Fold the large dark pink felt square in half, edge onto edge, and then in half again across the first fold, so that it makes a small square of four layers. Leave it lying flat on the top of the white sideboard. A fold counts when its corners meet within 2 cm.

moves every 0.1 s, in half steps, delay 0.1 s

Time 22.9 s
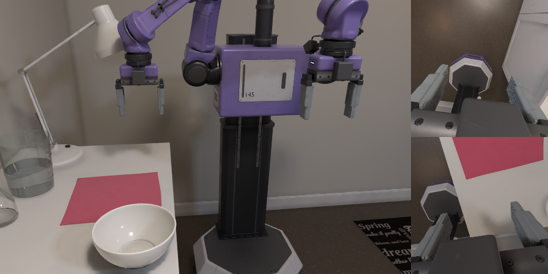C520 R458563466500600500401500487094e505474527 L569551423500600500401500487094e601505500

hold
R500504500 L500504500
R500514500e500514500 L500514500e500514500
R500530500e500532500 L500530500e500532500
R500548500e500548500 L500548500e500548500
R500562500e499556497 L500562500e502552501
R500564500e498556496 L500566500e502554501
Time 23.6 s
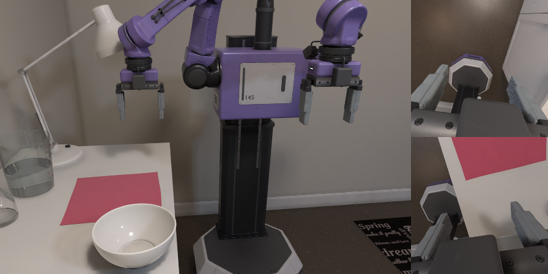C520 R458568466500600500401500487094e505481526 L569556423500600500401500487094e601511500

R500564500e498556496 L502564501e502552501
R500558500e498556499 L500558500e502554501
R502556501e500556500 L500554500e500554500
R502554501e502554501 L500552500e500554500
R502552501e502554501 L500552500e500554500
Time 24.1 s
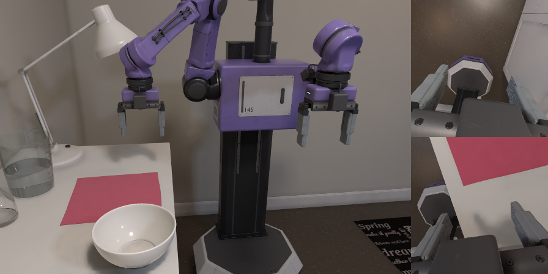C520 R458581466500600500401500487094e505492526 L569569423500600500401500487094e601522500

R500552500e500554500 L500552500e500554500
R500552500e500554500 L499552502e500554500
R500552500e499554502 L500552500e500554500
R500546500e501554503 L500548500e500554500
R500536500e503550507 L502536501e498552499
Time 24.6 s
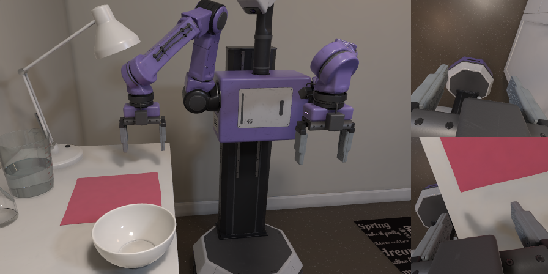C520 R458592465500600500401500487094e505503526 L569580423500600500401500487094e601533500

R500520500
L500508500
hold
L500502500
hold
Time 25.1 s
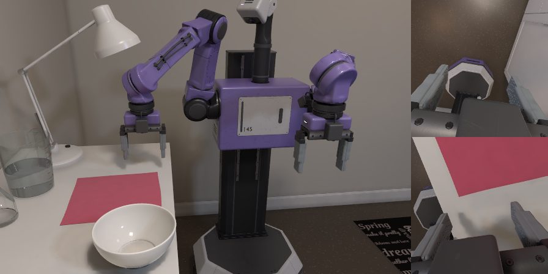C520 R458595466500600500401500487094e505507527 L569583423500600500401500487094e601538500

hold
hold
L500502500
Re506508502 L500508500e500508500
R500498500e511520502 L500518500e500518500
Re517532504 L500528500e500528500
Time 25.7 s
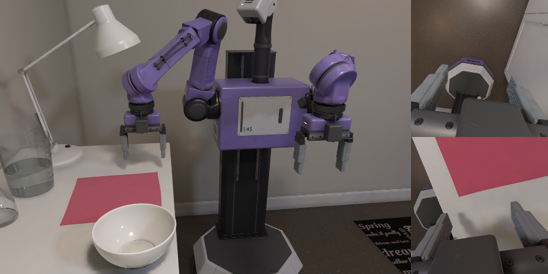C520 R458595466500600500401500487094e506508527 L569585423500600500401500487094e601538500

Re518540505 L500536500e500538500
Re521548505 L500542500e500544500
Re521552505 L500548500e500548500
Re519554504 L500550500e500550500
Re517552504 L500548500e500548500
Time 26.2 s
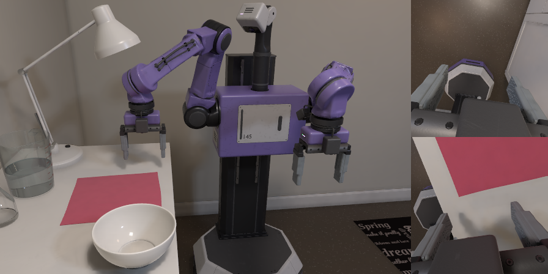C520 R458595465500600500401500487094e510517528 L569593423500600500401500487094e601547500

Re512548503 L501544503e500544500
R499502502e509542504 L502538501e500538500
Re506532502 L500528500e500528500
L500518500e500518500
hold
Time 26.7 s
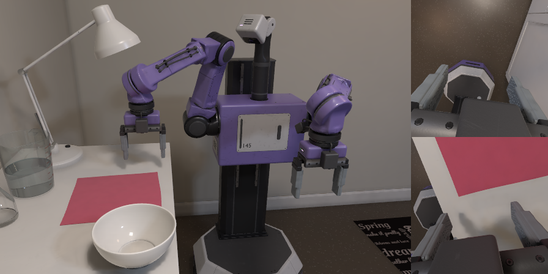C520 R458595466500600500401500487094e512525528 L569600423500600500401500487094e601555500

hold
hold
R486500481500500500493
R472498459500498500481
R450496427
R434494406500496500488
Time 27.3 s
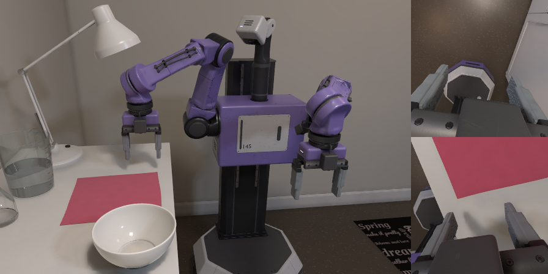C520 R455595462500600500401500487075e507526524 L569601423500600500401500487094e601555500

R423494394500496500500
R418494390499496502487
R417496392499496502500
R414498392497496501488e407558409
R410500395497496501500
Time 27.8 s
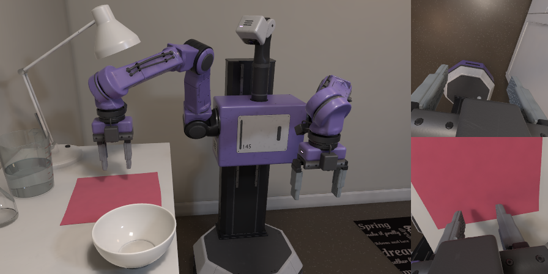C520 R440593441500600501401500484039e488532505 L569601423500600500401500487094e601555500

R408504401497496501494
R415508420499496502500
R430510442
R455506467
R479502485
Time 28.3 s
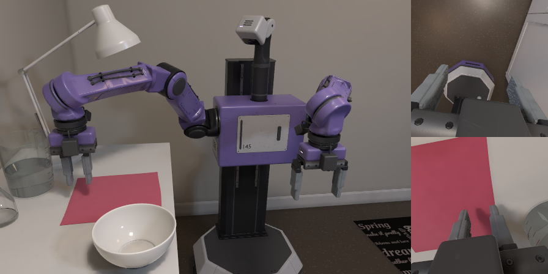C520 R423595424500600501402500481032e470549492 L568601423500600500401500487094e601555500

hold
hold
hold
hold
R502532501
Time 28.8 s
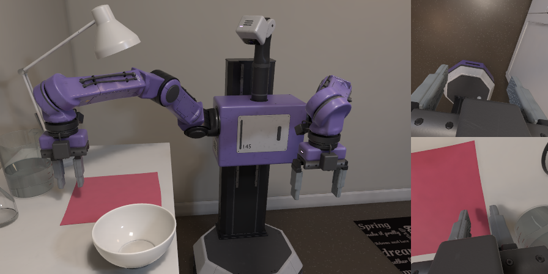C520 R421595423500600500402500481032e469550491 L569601423500600500401500487094e601555500

R502560501
R502574501
R502562501
R502536501
R502516501
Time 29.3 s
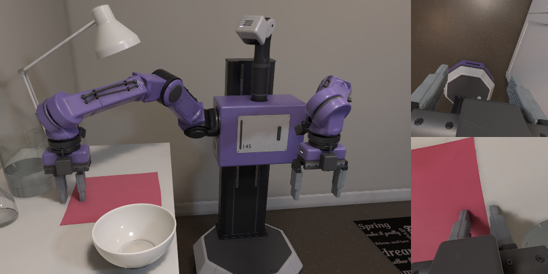C520 R422605423500600500402500481032e471549491 L569601423500600500401500487094e601555500

hold
hold
R501510498500500500493
R506508499500500500486
R507508500
R509508501500500500493
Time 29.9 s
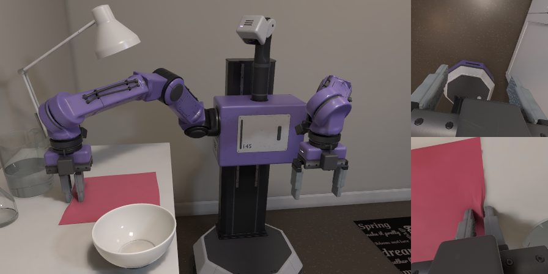C520 R422605423500600500402500481018e472548491 L569601423500600500401500487094e601555500

R509508501
R509508501500500500495
R509508501500500500495
R507508500
R506506499
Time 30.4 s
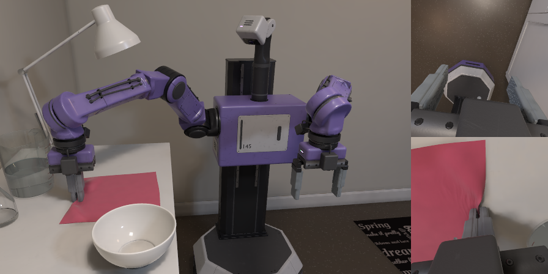C520 R424605423500600499402500481004e474547492 L569601423500600500401500487094e601555500

R503502499
R503490499
R504472501
R515446503
R524426504e510486510
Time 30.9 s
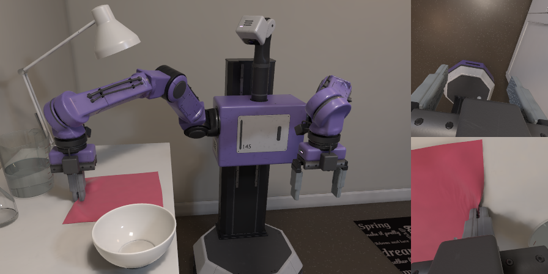C520 R425603423500600500402500481003e474546493 L568601423500600500401500487094e601555500

R524438504
R515464503
hold
hold
hold
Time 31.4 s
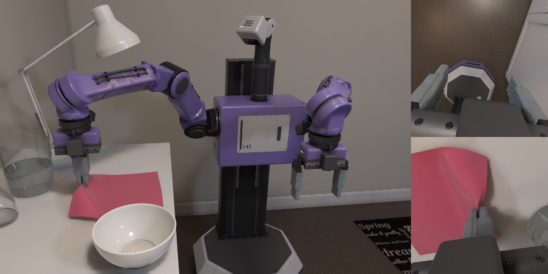C520 R428594424500600499402500481003e475544494 L569601423500600500401500487094e601555500

hold
hold
hold
R524478504500498500500
R549458510500496500500
R575446515
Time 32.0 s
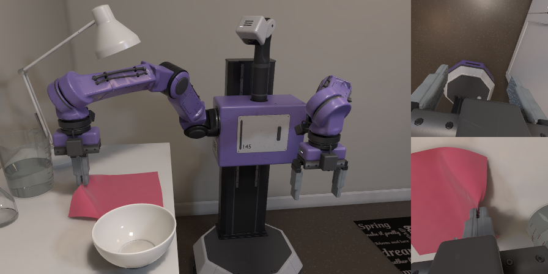C520 R429593424500600500402500481003e477543495 L568601423500600500401500487094e601555500

R589452519
R595474521
R595494521
R591516519
R587534518e572482523
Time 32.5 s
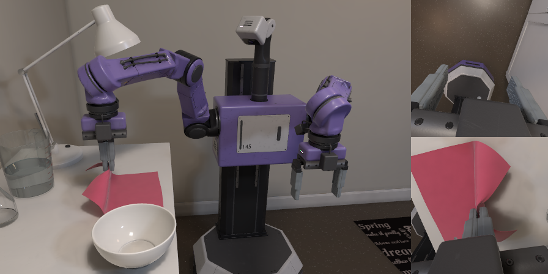C520 R447586428500600499402499479003e490534502 L569601423500600500401500487094e601555500

R576552516
R561562513
R542566509
R527562506
R514550505
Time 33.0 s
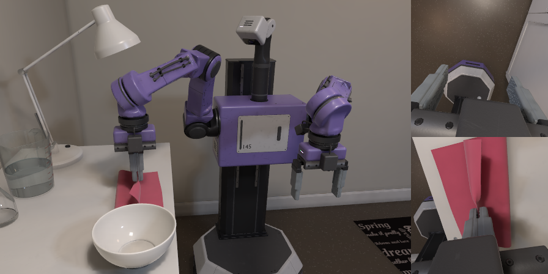C520 R461597431500600499402500479003e501533505 L569601423500600500401500487094e601555500

R506534502
R502518501
hold
R500502500
hold
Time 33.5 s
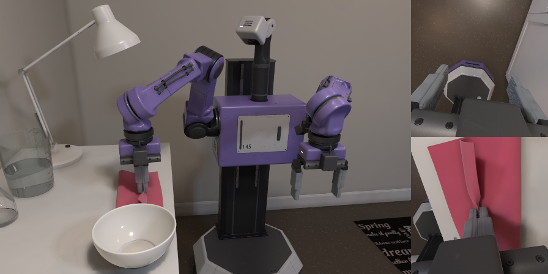C520 R462603431500600499402500479003e502534504 L569601423500600500401500487094e601555500

hold
R483466496
R468432493
R454402490e455498496
R454402493e456500494
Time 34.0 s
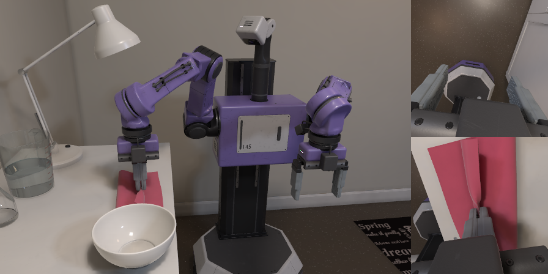C520 R459597430500600499402500479003e498533504 L569601423500600500401500487094e601555500

R487444498
R524494507
R551540511
R555560511502500501500
R542568509
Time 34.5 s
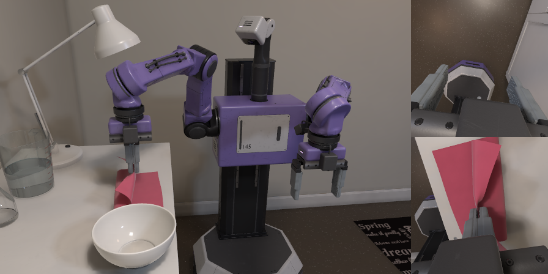C520 R460591431500600499402500479003e500533506 L569601423500600500401500487094e601555500

R527566506
R514554505
R509536501500500500519
R511520502
R515508503500500500530
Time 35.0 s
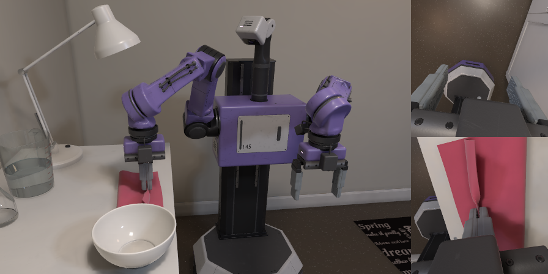C520 R465602432500600500402500479022e504534505 L569601423500600500401500487094e601555500

R521500505
R525494505e520498509
R525482505e519496511
R521470505500502500500e514496512
R513466502500512500500e508496510
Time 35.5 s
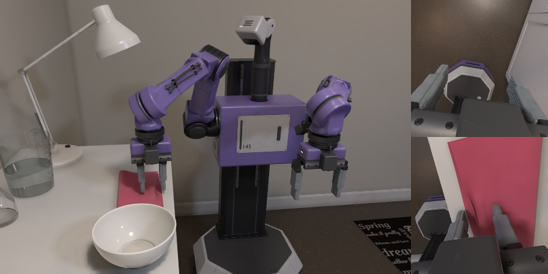C520 R469601433500600500402500479040e507533507 L569601423500600500401500487094e601555500

R507468500500524500497e504500505
R501472496500536500500e502502497
R497474491501544498500e498504492
R496476485501548498500e496506485
R494478481498550499500e492510483
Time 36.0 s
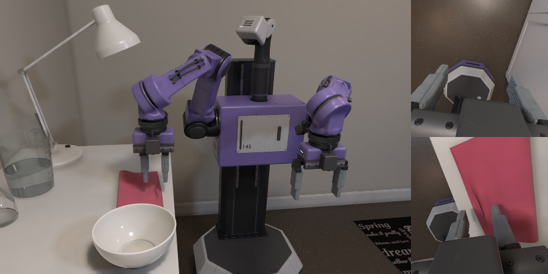C520 R470595432500600500400500500037e507533507 L569601423500600500401500487094e601555500

R491480477500548500500e492512480
R493484475500548500497
R491486474500548500500
R489490473500550500500
R489492473500548500500
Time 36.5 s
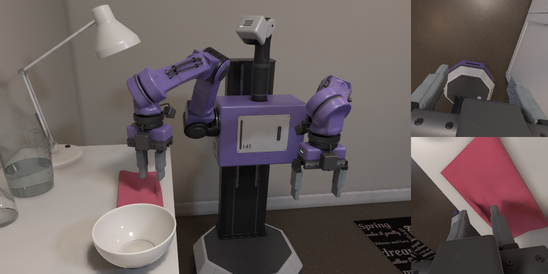C520 R469591427500600500406500534034e505536502 L569601423500600500401500487094e601555500

R490494472500548500500
R492496470500548500500
R489496470499550502497
R489498470499550502500
R490500472498548499500
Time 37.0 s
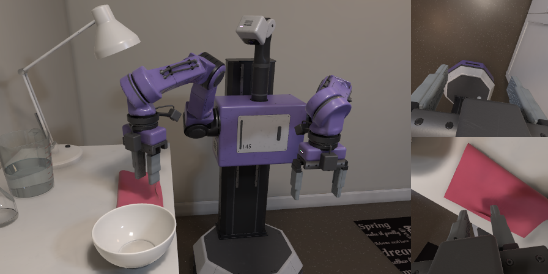C520 R467590421500600501423499564031e502539497 L569601423500600500401500487094e601555500

R490502472498548499500
R490504472498548499500
R490506472500548500500
R490508472500548500497
R492510473500548500500
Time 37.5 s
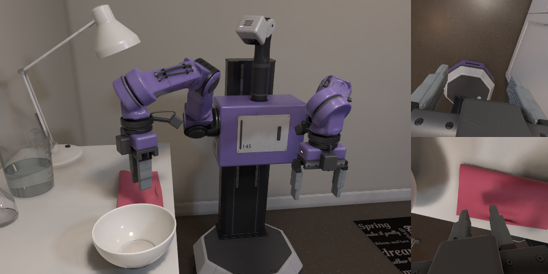C520 R465591415500600500449500586031e497543492 L569601423500600500401500487094e601555500

R491514474500548500500e490528476
R494514481500542500500
R496514488500532500500
R499510494500520500500
hold
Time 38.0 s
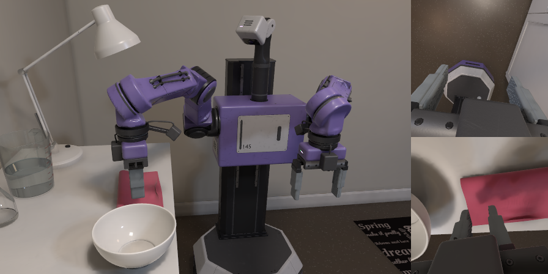C520 R463594411500600501477499597028e496548488 L569601423500600500401500487094e601555500

hold
hold
R499532497
R497560493
R496570495
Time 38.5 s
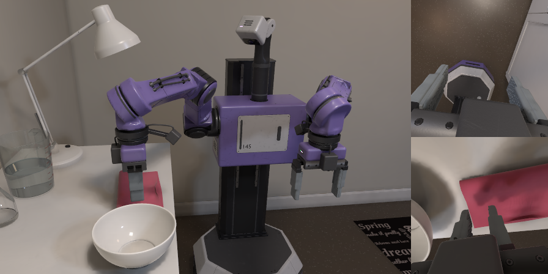C520 R463598411500600500479500598028e497548487 L569601423500600500401500487094e601555500

R498556496
R500532500
R502518501499500502493
R501510503
R498510506500500500493
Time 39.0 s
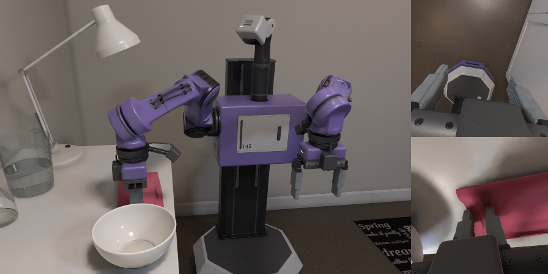C520 R463604410499600500479500598022e498550486 L569601423500600500401500487094e601555500

R497510508
R498510511501500498493
R498510511501500498493
R496510509
R497508508
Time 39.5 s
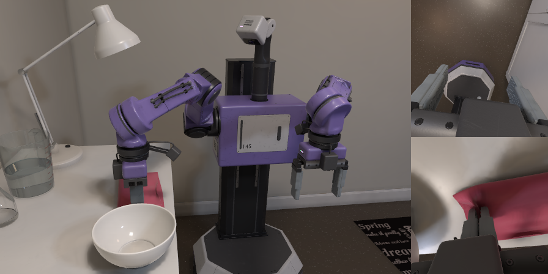C520 R463604412500600499479501598006e499548488 L569601423500600500401500487094e601555500

R497504505502500501495
R498492503
R497474505
R497448515
R495426525e497474522
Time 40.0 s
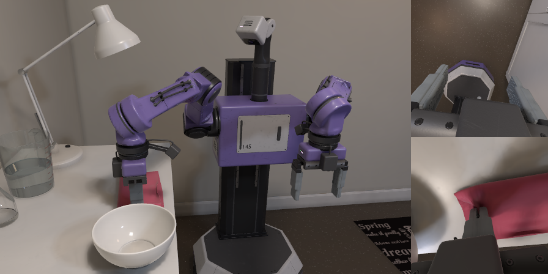C520 R462602413500600500479500598003e499547489 L568601423500600500401500487094e601555500

R496436524e499478519
hold
R499490504
R500500500
hold
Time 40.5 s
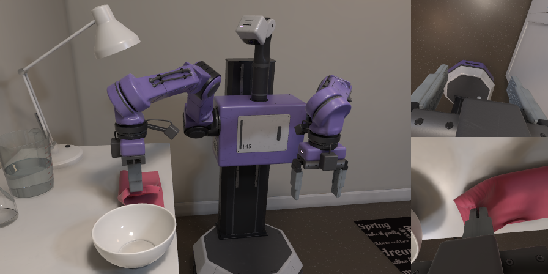C520 R461594416500600500479500598003e499544491 L569601423500600500401500487094e601555500

hold
hold
hold
R502526489500502500500
R505550482
R506564477
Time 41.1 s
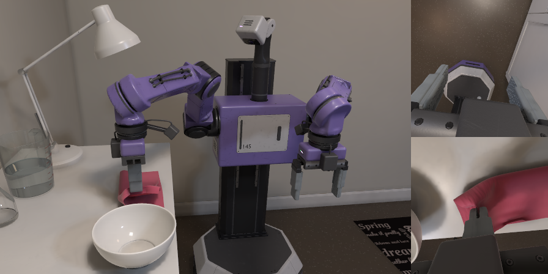C520 R462595416500600500480500598003e499545490 L569601423500600500401500487094e601555500

R505556479500500500521
R504534481
R504512481498500499512
R505492479
R505480479
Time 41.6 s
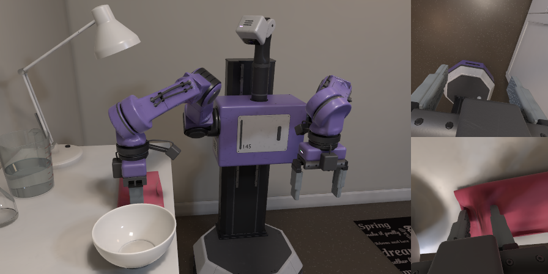C520 R463604411500600500480500598034e498549487 L569601423500600500401500487094e601555500

R505480475
R506488473
R504506476
R501520484500500500497
R500526493
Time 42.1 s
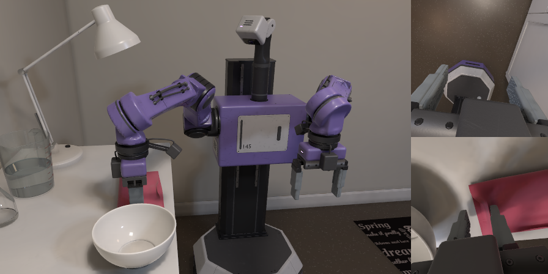C520 R464602406500600500480500598034e494552484 L569601423500600500401500487094e601555500

R501520498
R501498503
R499474512500500500510
R495454528500500500506e511474520
R492444540
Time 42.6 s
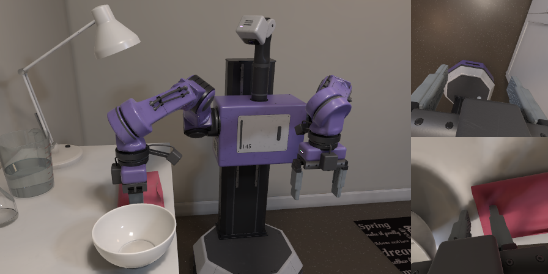C520 R464602406500600500480500598044e495551485 L569601423500600500401500487094e601555500

R494454537
hold
R499492509
hold
hold
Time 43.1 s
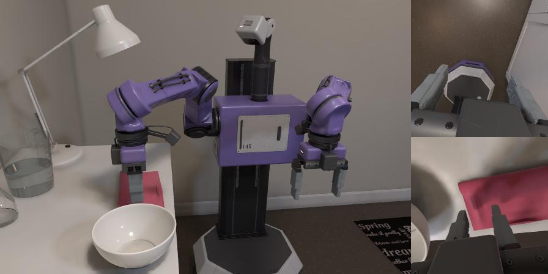C520 R463596412500600500480500598038e497547488 L569601423500600500401500487094e601555500

hold
hold
hold
R500526500
R502548501500498500500
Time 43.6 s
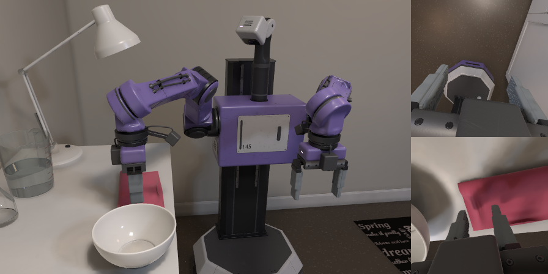C520 R463596412500600500480500598038e497547488 L569601423500600500401500487094e601555500

R503558502
R502548501
R500534500
R499522502500500500493
R499514504
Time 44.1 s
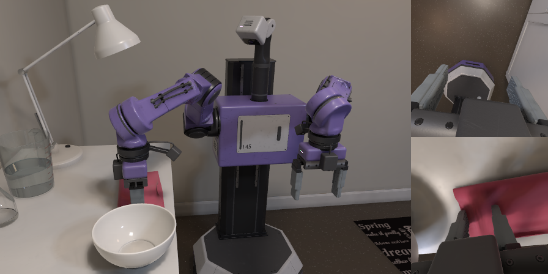C520 R463604412500600500479500598037e499548487 L569601423500600500401500487094e601555500

R498514506500500500490
R498514506500500500493
R497514508500500500490
R498514511
R496514509501500498493
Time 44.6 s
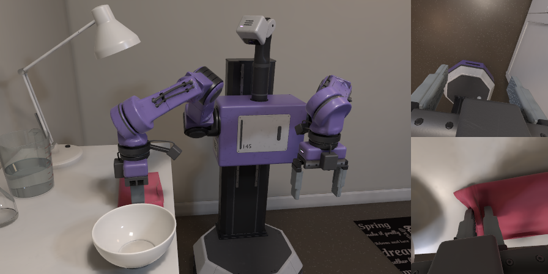C520 R463604414499600499479501598016e501547489 L569601423500600500401500487094e601555500

R497514512
R496514509501500498495
R497514508503500499495
R498514506
R498514503
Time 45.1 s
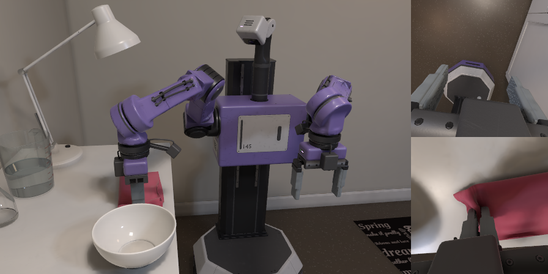C520 R462604415500600500479500598008e501546490 L569601423500600500401500487094e601555500

R498510503
R498496503
R497480505
R497454512e501486513
R495434521e501478520
R498442521e502482518
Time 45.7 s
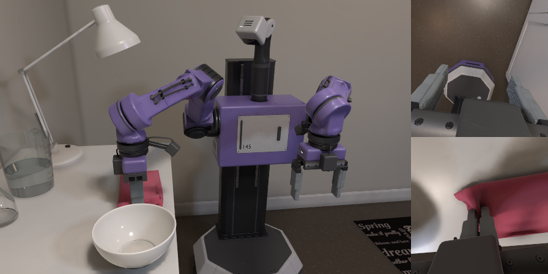C520 R462601417500600501479499598008e501544491 L568601423500600500401500487094e601555500

hold
hold
R498500499
hold
hold
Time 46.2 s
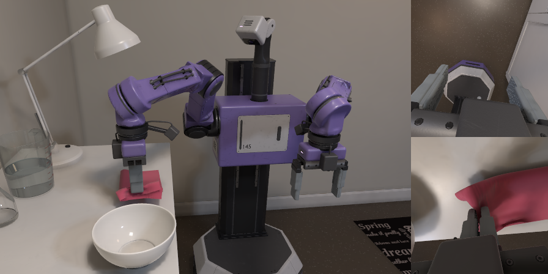C520 R461595418500600500479500598008e501543492 L569601423500600500401500487094e601555500

R496480527493502500500
R490464549487504498500
R486452573481504496500
R485456582479502495500
R484474584479500495500
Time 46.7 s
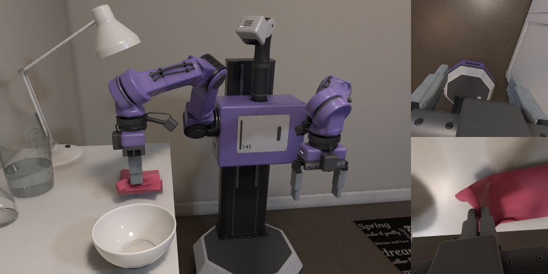C520 R460590426501600493480507598008e506536502 L569601423500600500401500487094e601555500

R482492582479500495500e540466573
R485512579479500495500e540476566
R485526575479500495500e536482557
R487542564481500496500
R488552553481500496500e514484543
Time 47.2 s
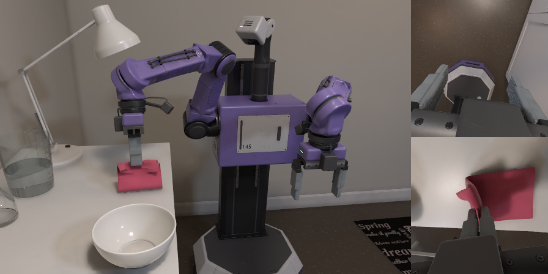C520 R457590442505597477481523595007e513530516 L569601423500600500401500487094e601555500

R492556536e497484537
R496552524491500499500
R498540513
R500528507
R501516503
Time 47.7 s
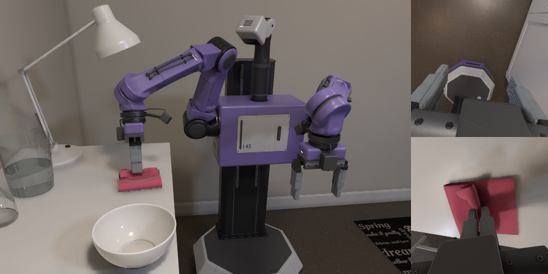C520 R455600449506595469481531593007e513528520 L568601423500600500401500487094e601555500

hold
hold
hold
R503472485507500500500
R508444471513500502500
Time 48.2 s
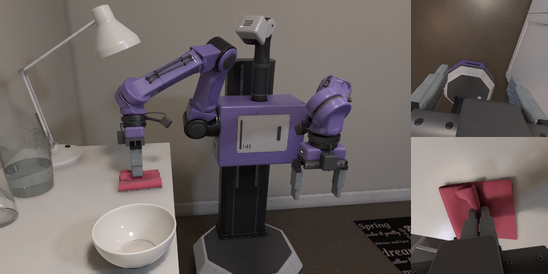C520 R455601449506595470481530593007e513528520 L569601423500600500401500487094e601555500

R509420458519500504500
R510420461518500505500
R502452489508500503500
R497494522496500499500e509496516
R492532543486500495500e517494531
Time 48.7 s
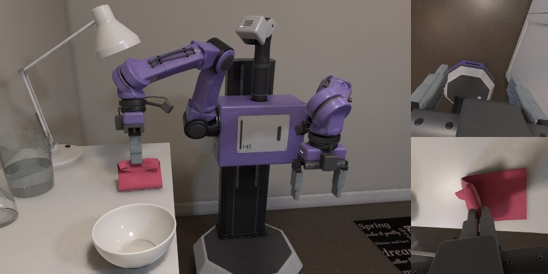C520 R457589444504598479480522596007e511528518 L569601423500600500401500487094e601555500

R492550548482500495500e517494531
R492556536485500497500
R496554524
R498544513
R500530507500500500515
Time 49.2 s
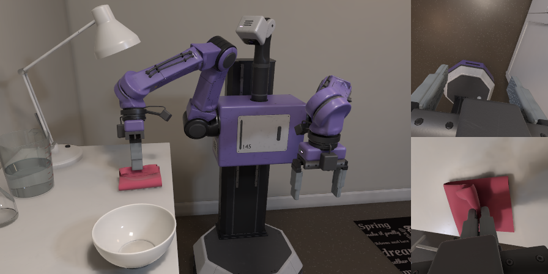C520 R455599451506595470481531593007e513528522 L569601423500600500401500487094e601555500

R499512509
R497498515502500501515
R496486519511500502500
R496480524521500505500
R494486530530500506500
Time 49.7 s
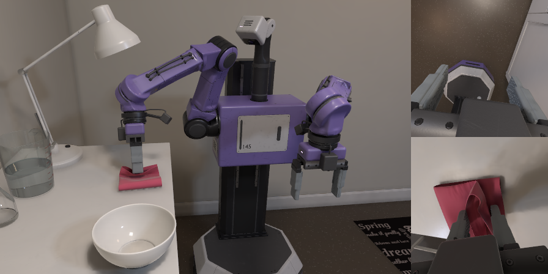C520 R455600454505596474481527594036e514528522 L569601423500600500401500487094e601555500

R491498538534500507496
R491512542534500507500
R491520542530500506497
R495526533524500504500
R497526522517500504500
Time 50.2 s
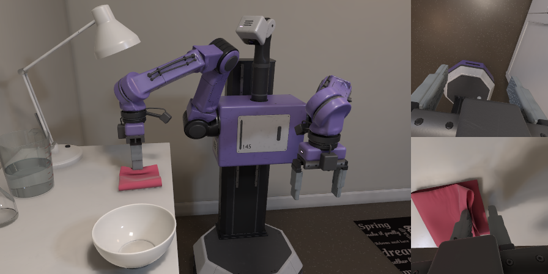C520 R453601461501600496480505598028e515530518 L569601423500600500401500487094e601555500

R498524513511500502500
hold
R499496504
R502478501500500500507
R507454493
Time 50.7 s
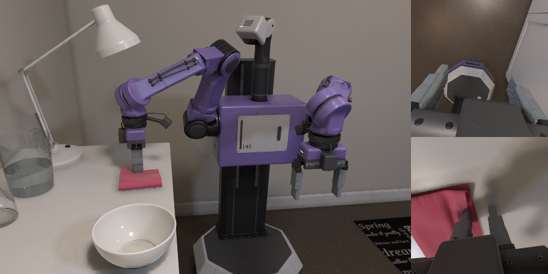C520 R453603463500600500480500598036e515530517 L569601423500600500401500487094e601555500

R518434481500500500510
R538426466e490488525
R556430454500500500510e493490522
R573442443
R581454439500500500509e502500504
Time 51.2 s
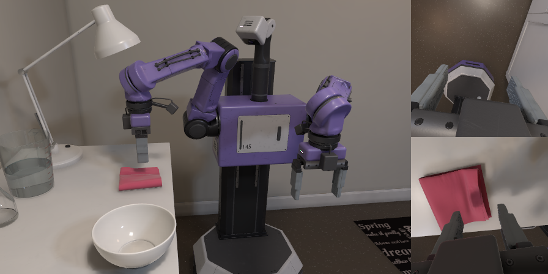C520 R461590456500600500480500598056e514529521 L569601423500600500401500487094e601555500

R589464435e506504495
R589472435501500498505e505504489
R577480444e498502489
R561488457e490498493
R538494473498500499500e488498499
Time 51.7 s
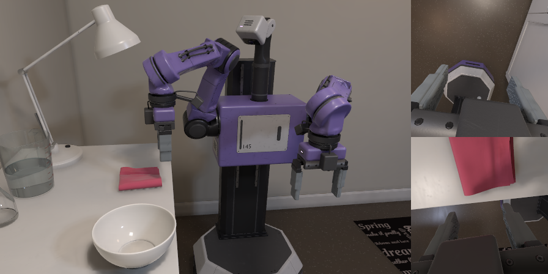C520 R477584444500600501480499598070e515529519 L569601423500600500401500487094e601555500

hold
hold
hold
hold
R478508507500500500493
R451516515500500500478
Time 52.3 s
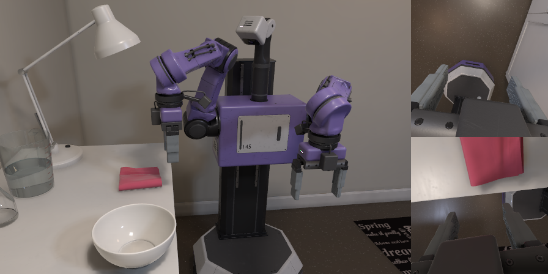C520 R479584443500600500480500598069e514529519 L569601423500600500401500487094e601555500

R415526524
R392536530500500500486
R380544534
R378550533500500500490
R389552531
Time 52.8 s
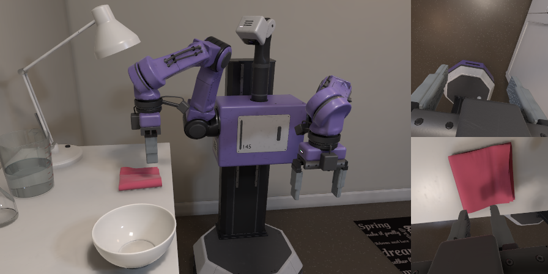C520 R461590448500600500480500598024e505527518 L569601423500600500401500487094e601555500

R406552523e460504477
R438552516
R468550507
R492544502
R500534500
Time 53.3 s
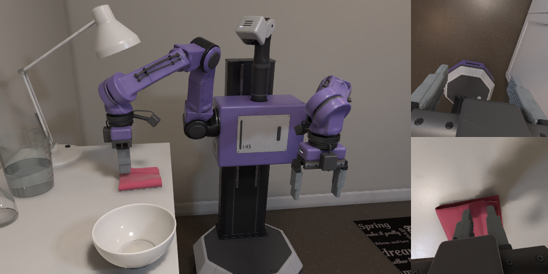C520 R446601451501600500480500598024e499528514 L569601423500600500401500487094e601555500

R502524501
hold
R500492500
R504474501
R521462502
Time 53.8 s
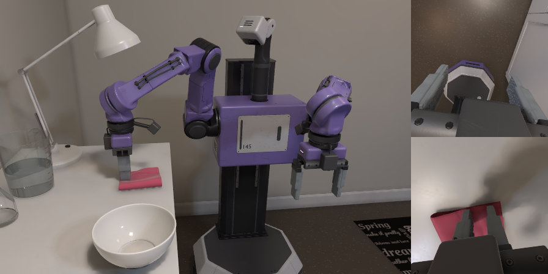C520 R446603451500600500480500598024e500528513 L569601423500600500401500487094e601555500

R545460509
R573472514
R591490519
R586508516
R569524513
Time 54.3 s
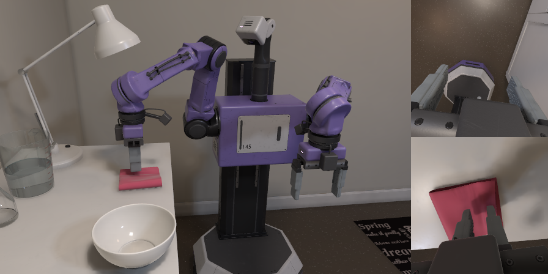C520 R458598454500600500480500598024e509527521 L569601423500600500401500487094e601555500

R540532508
R519536504
R506530499e510506490
R501520498
R500496500
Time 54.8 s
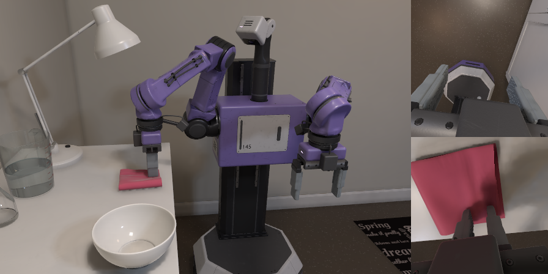C520 R465604455500600500480500598024e513528521 L568601423500600500401500487094e601555500

R503474499500500500516
R511444491
R527420478500500500522
R554414460
R577424444500500500510
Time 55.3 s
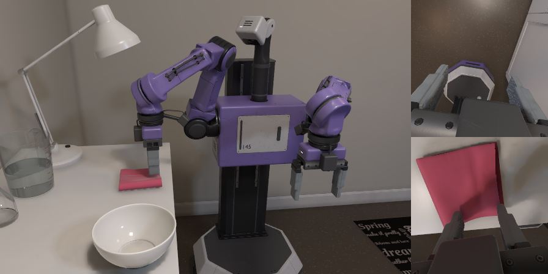C520 R467595453500600500480500598060e513528523 L569601423500600500401500487094e601555500

R581446442
R571466449
R546482468
hold
hold
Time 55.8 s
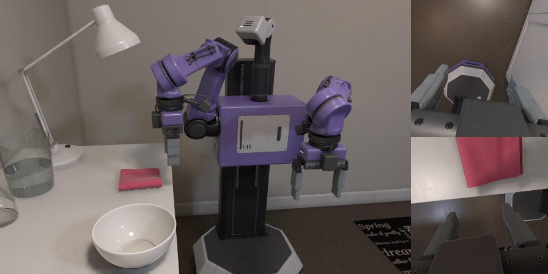C520 R481586443499600500480500598070e514529520 L569601423500600500401500487094e601555500

hold
hold
hold
hold
hold
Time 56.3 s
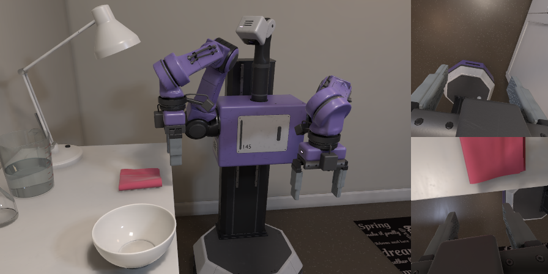C520 R481586443500600500480500598070e514529520 L569601423500600500401500487094e601555500

hold
hold
hold
hold
hold
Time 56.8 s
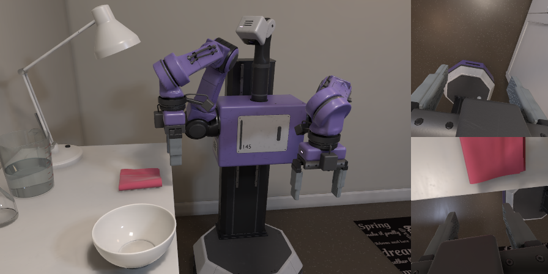C520 R481586443500600500480500598070e514529520 L569601423500600500401500487094e601555500

done
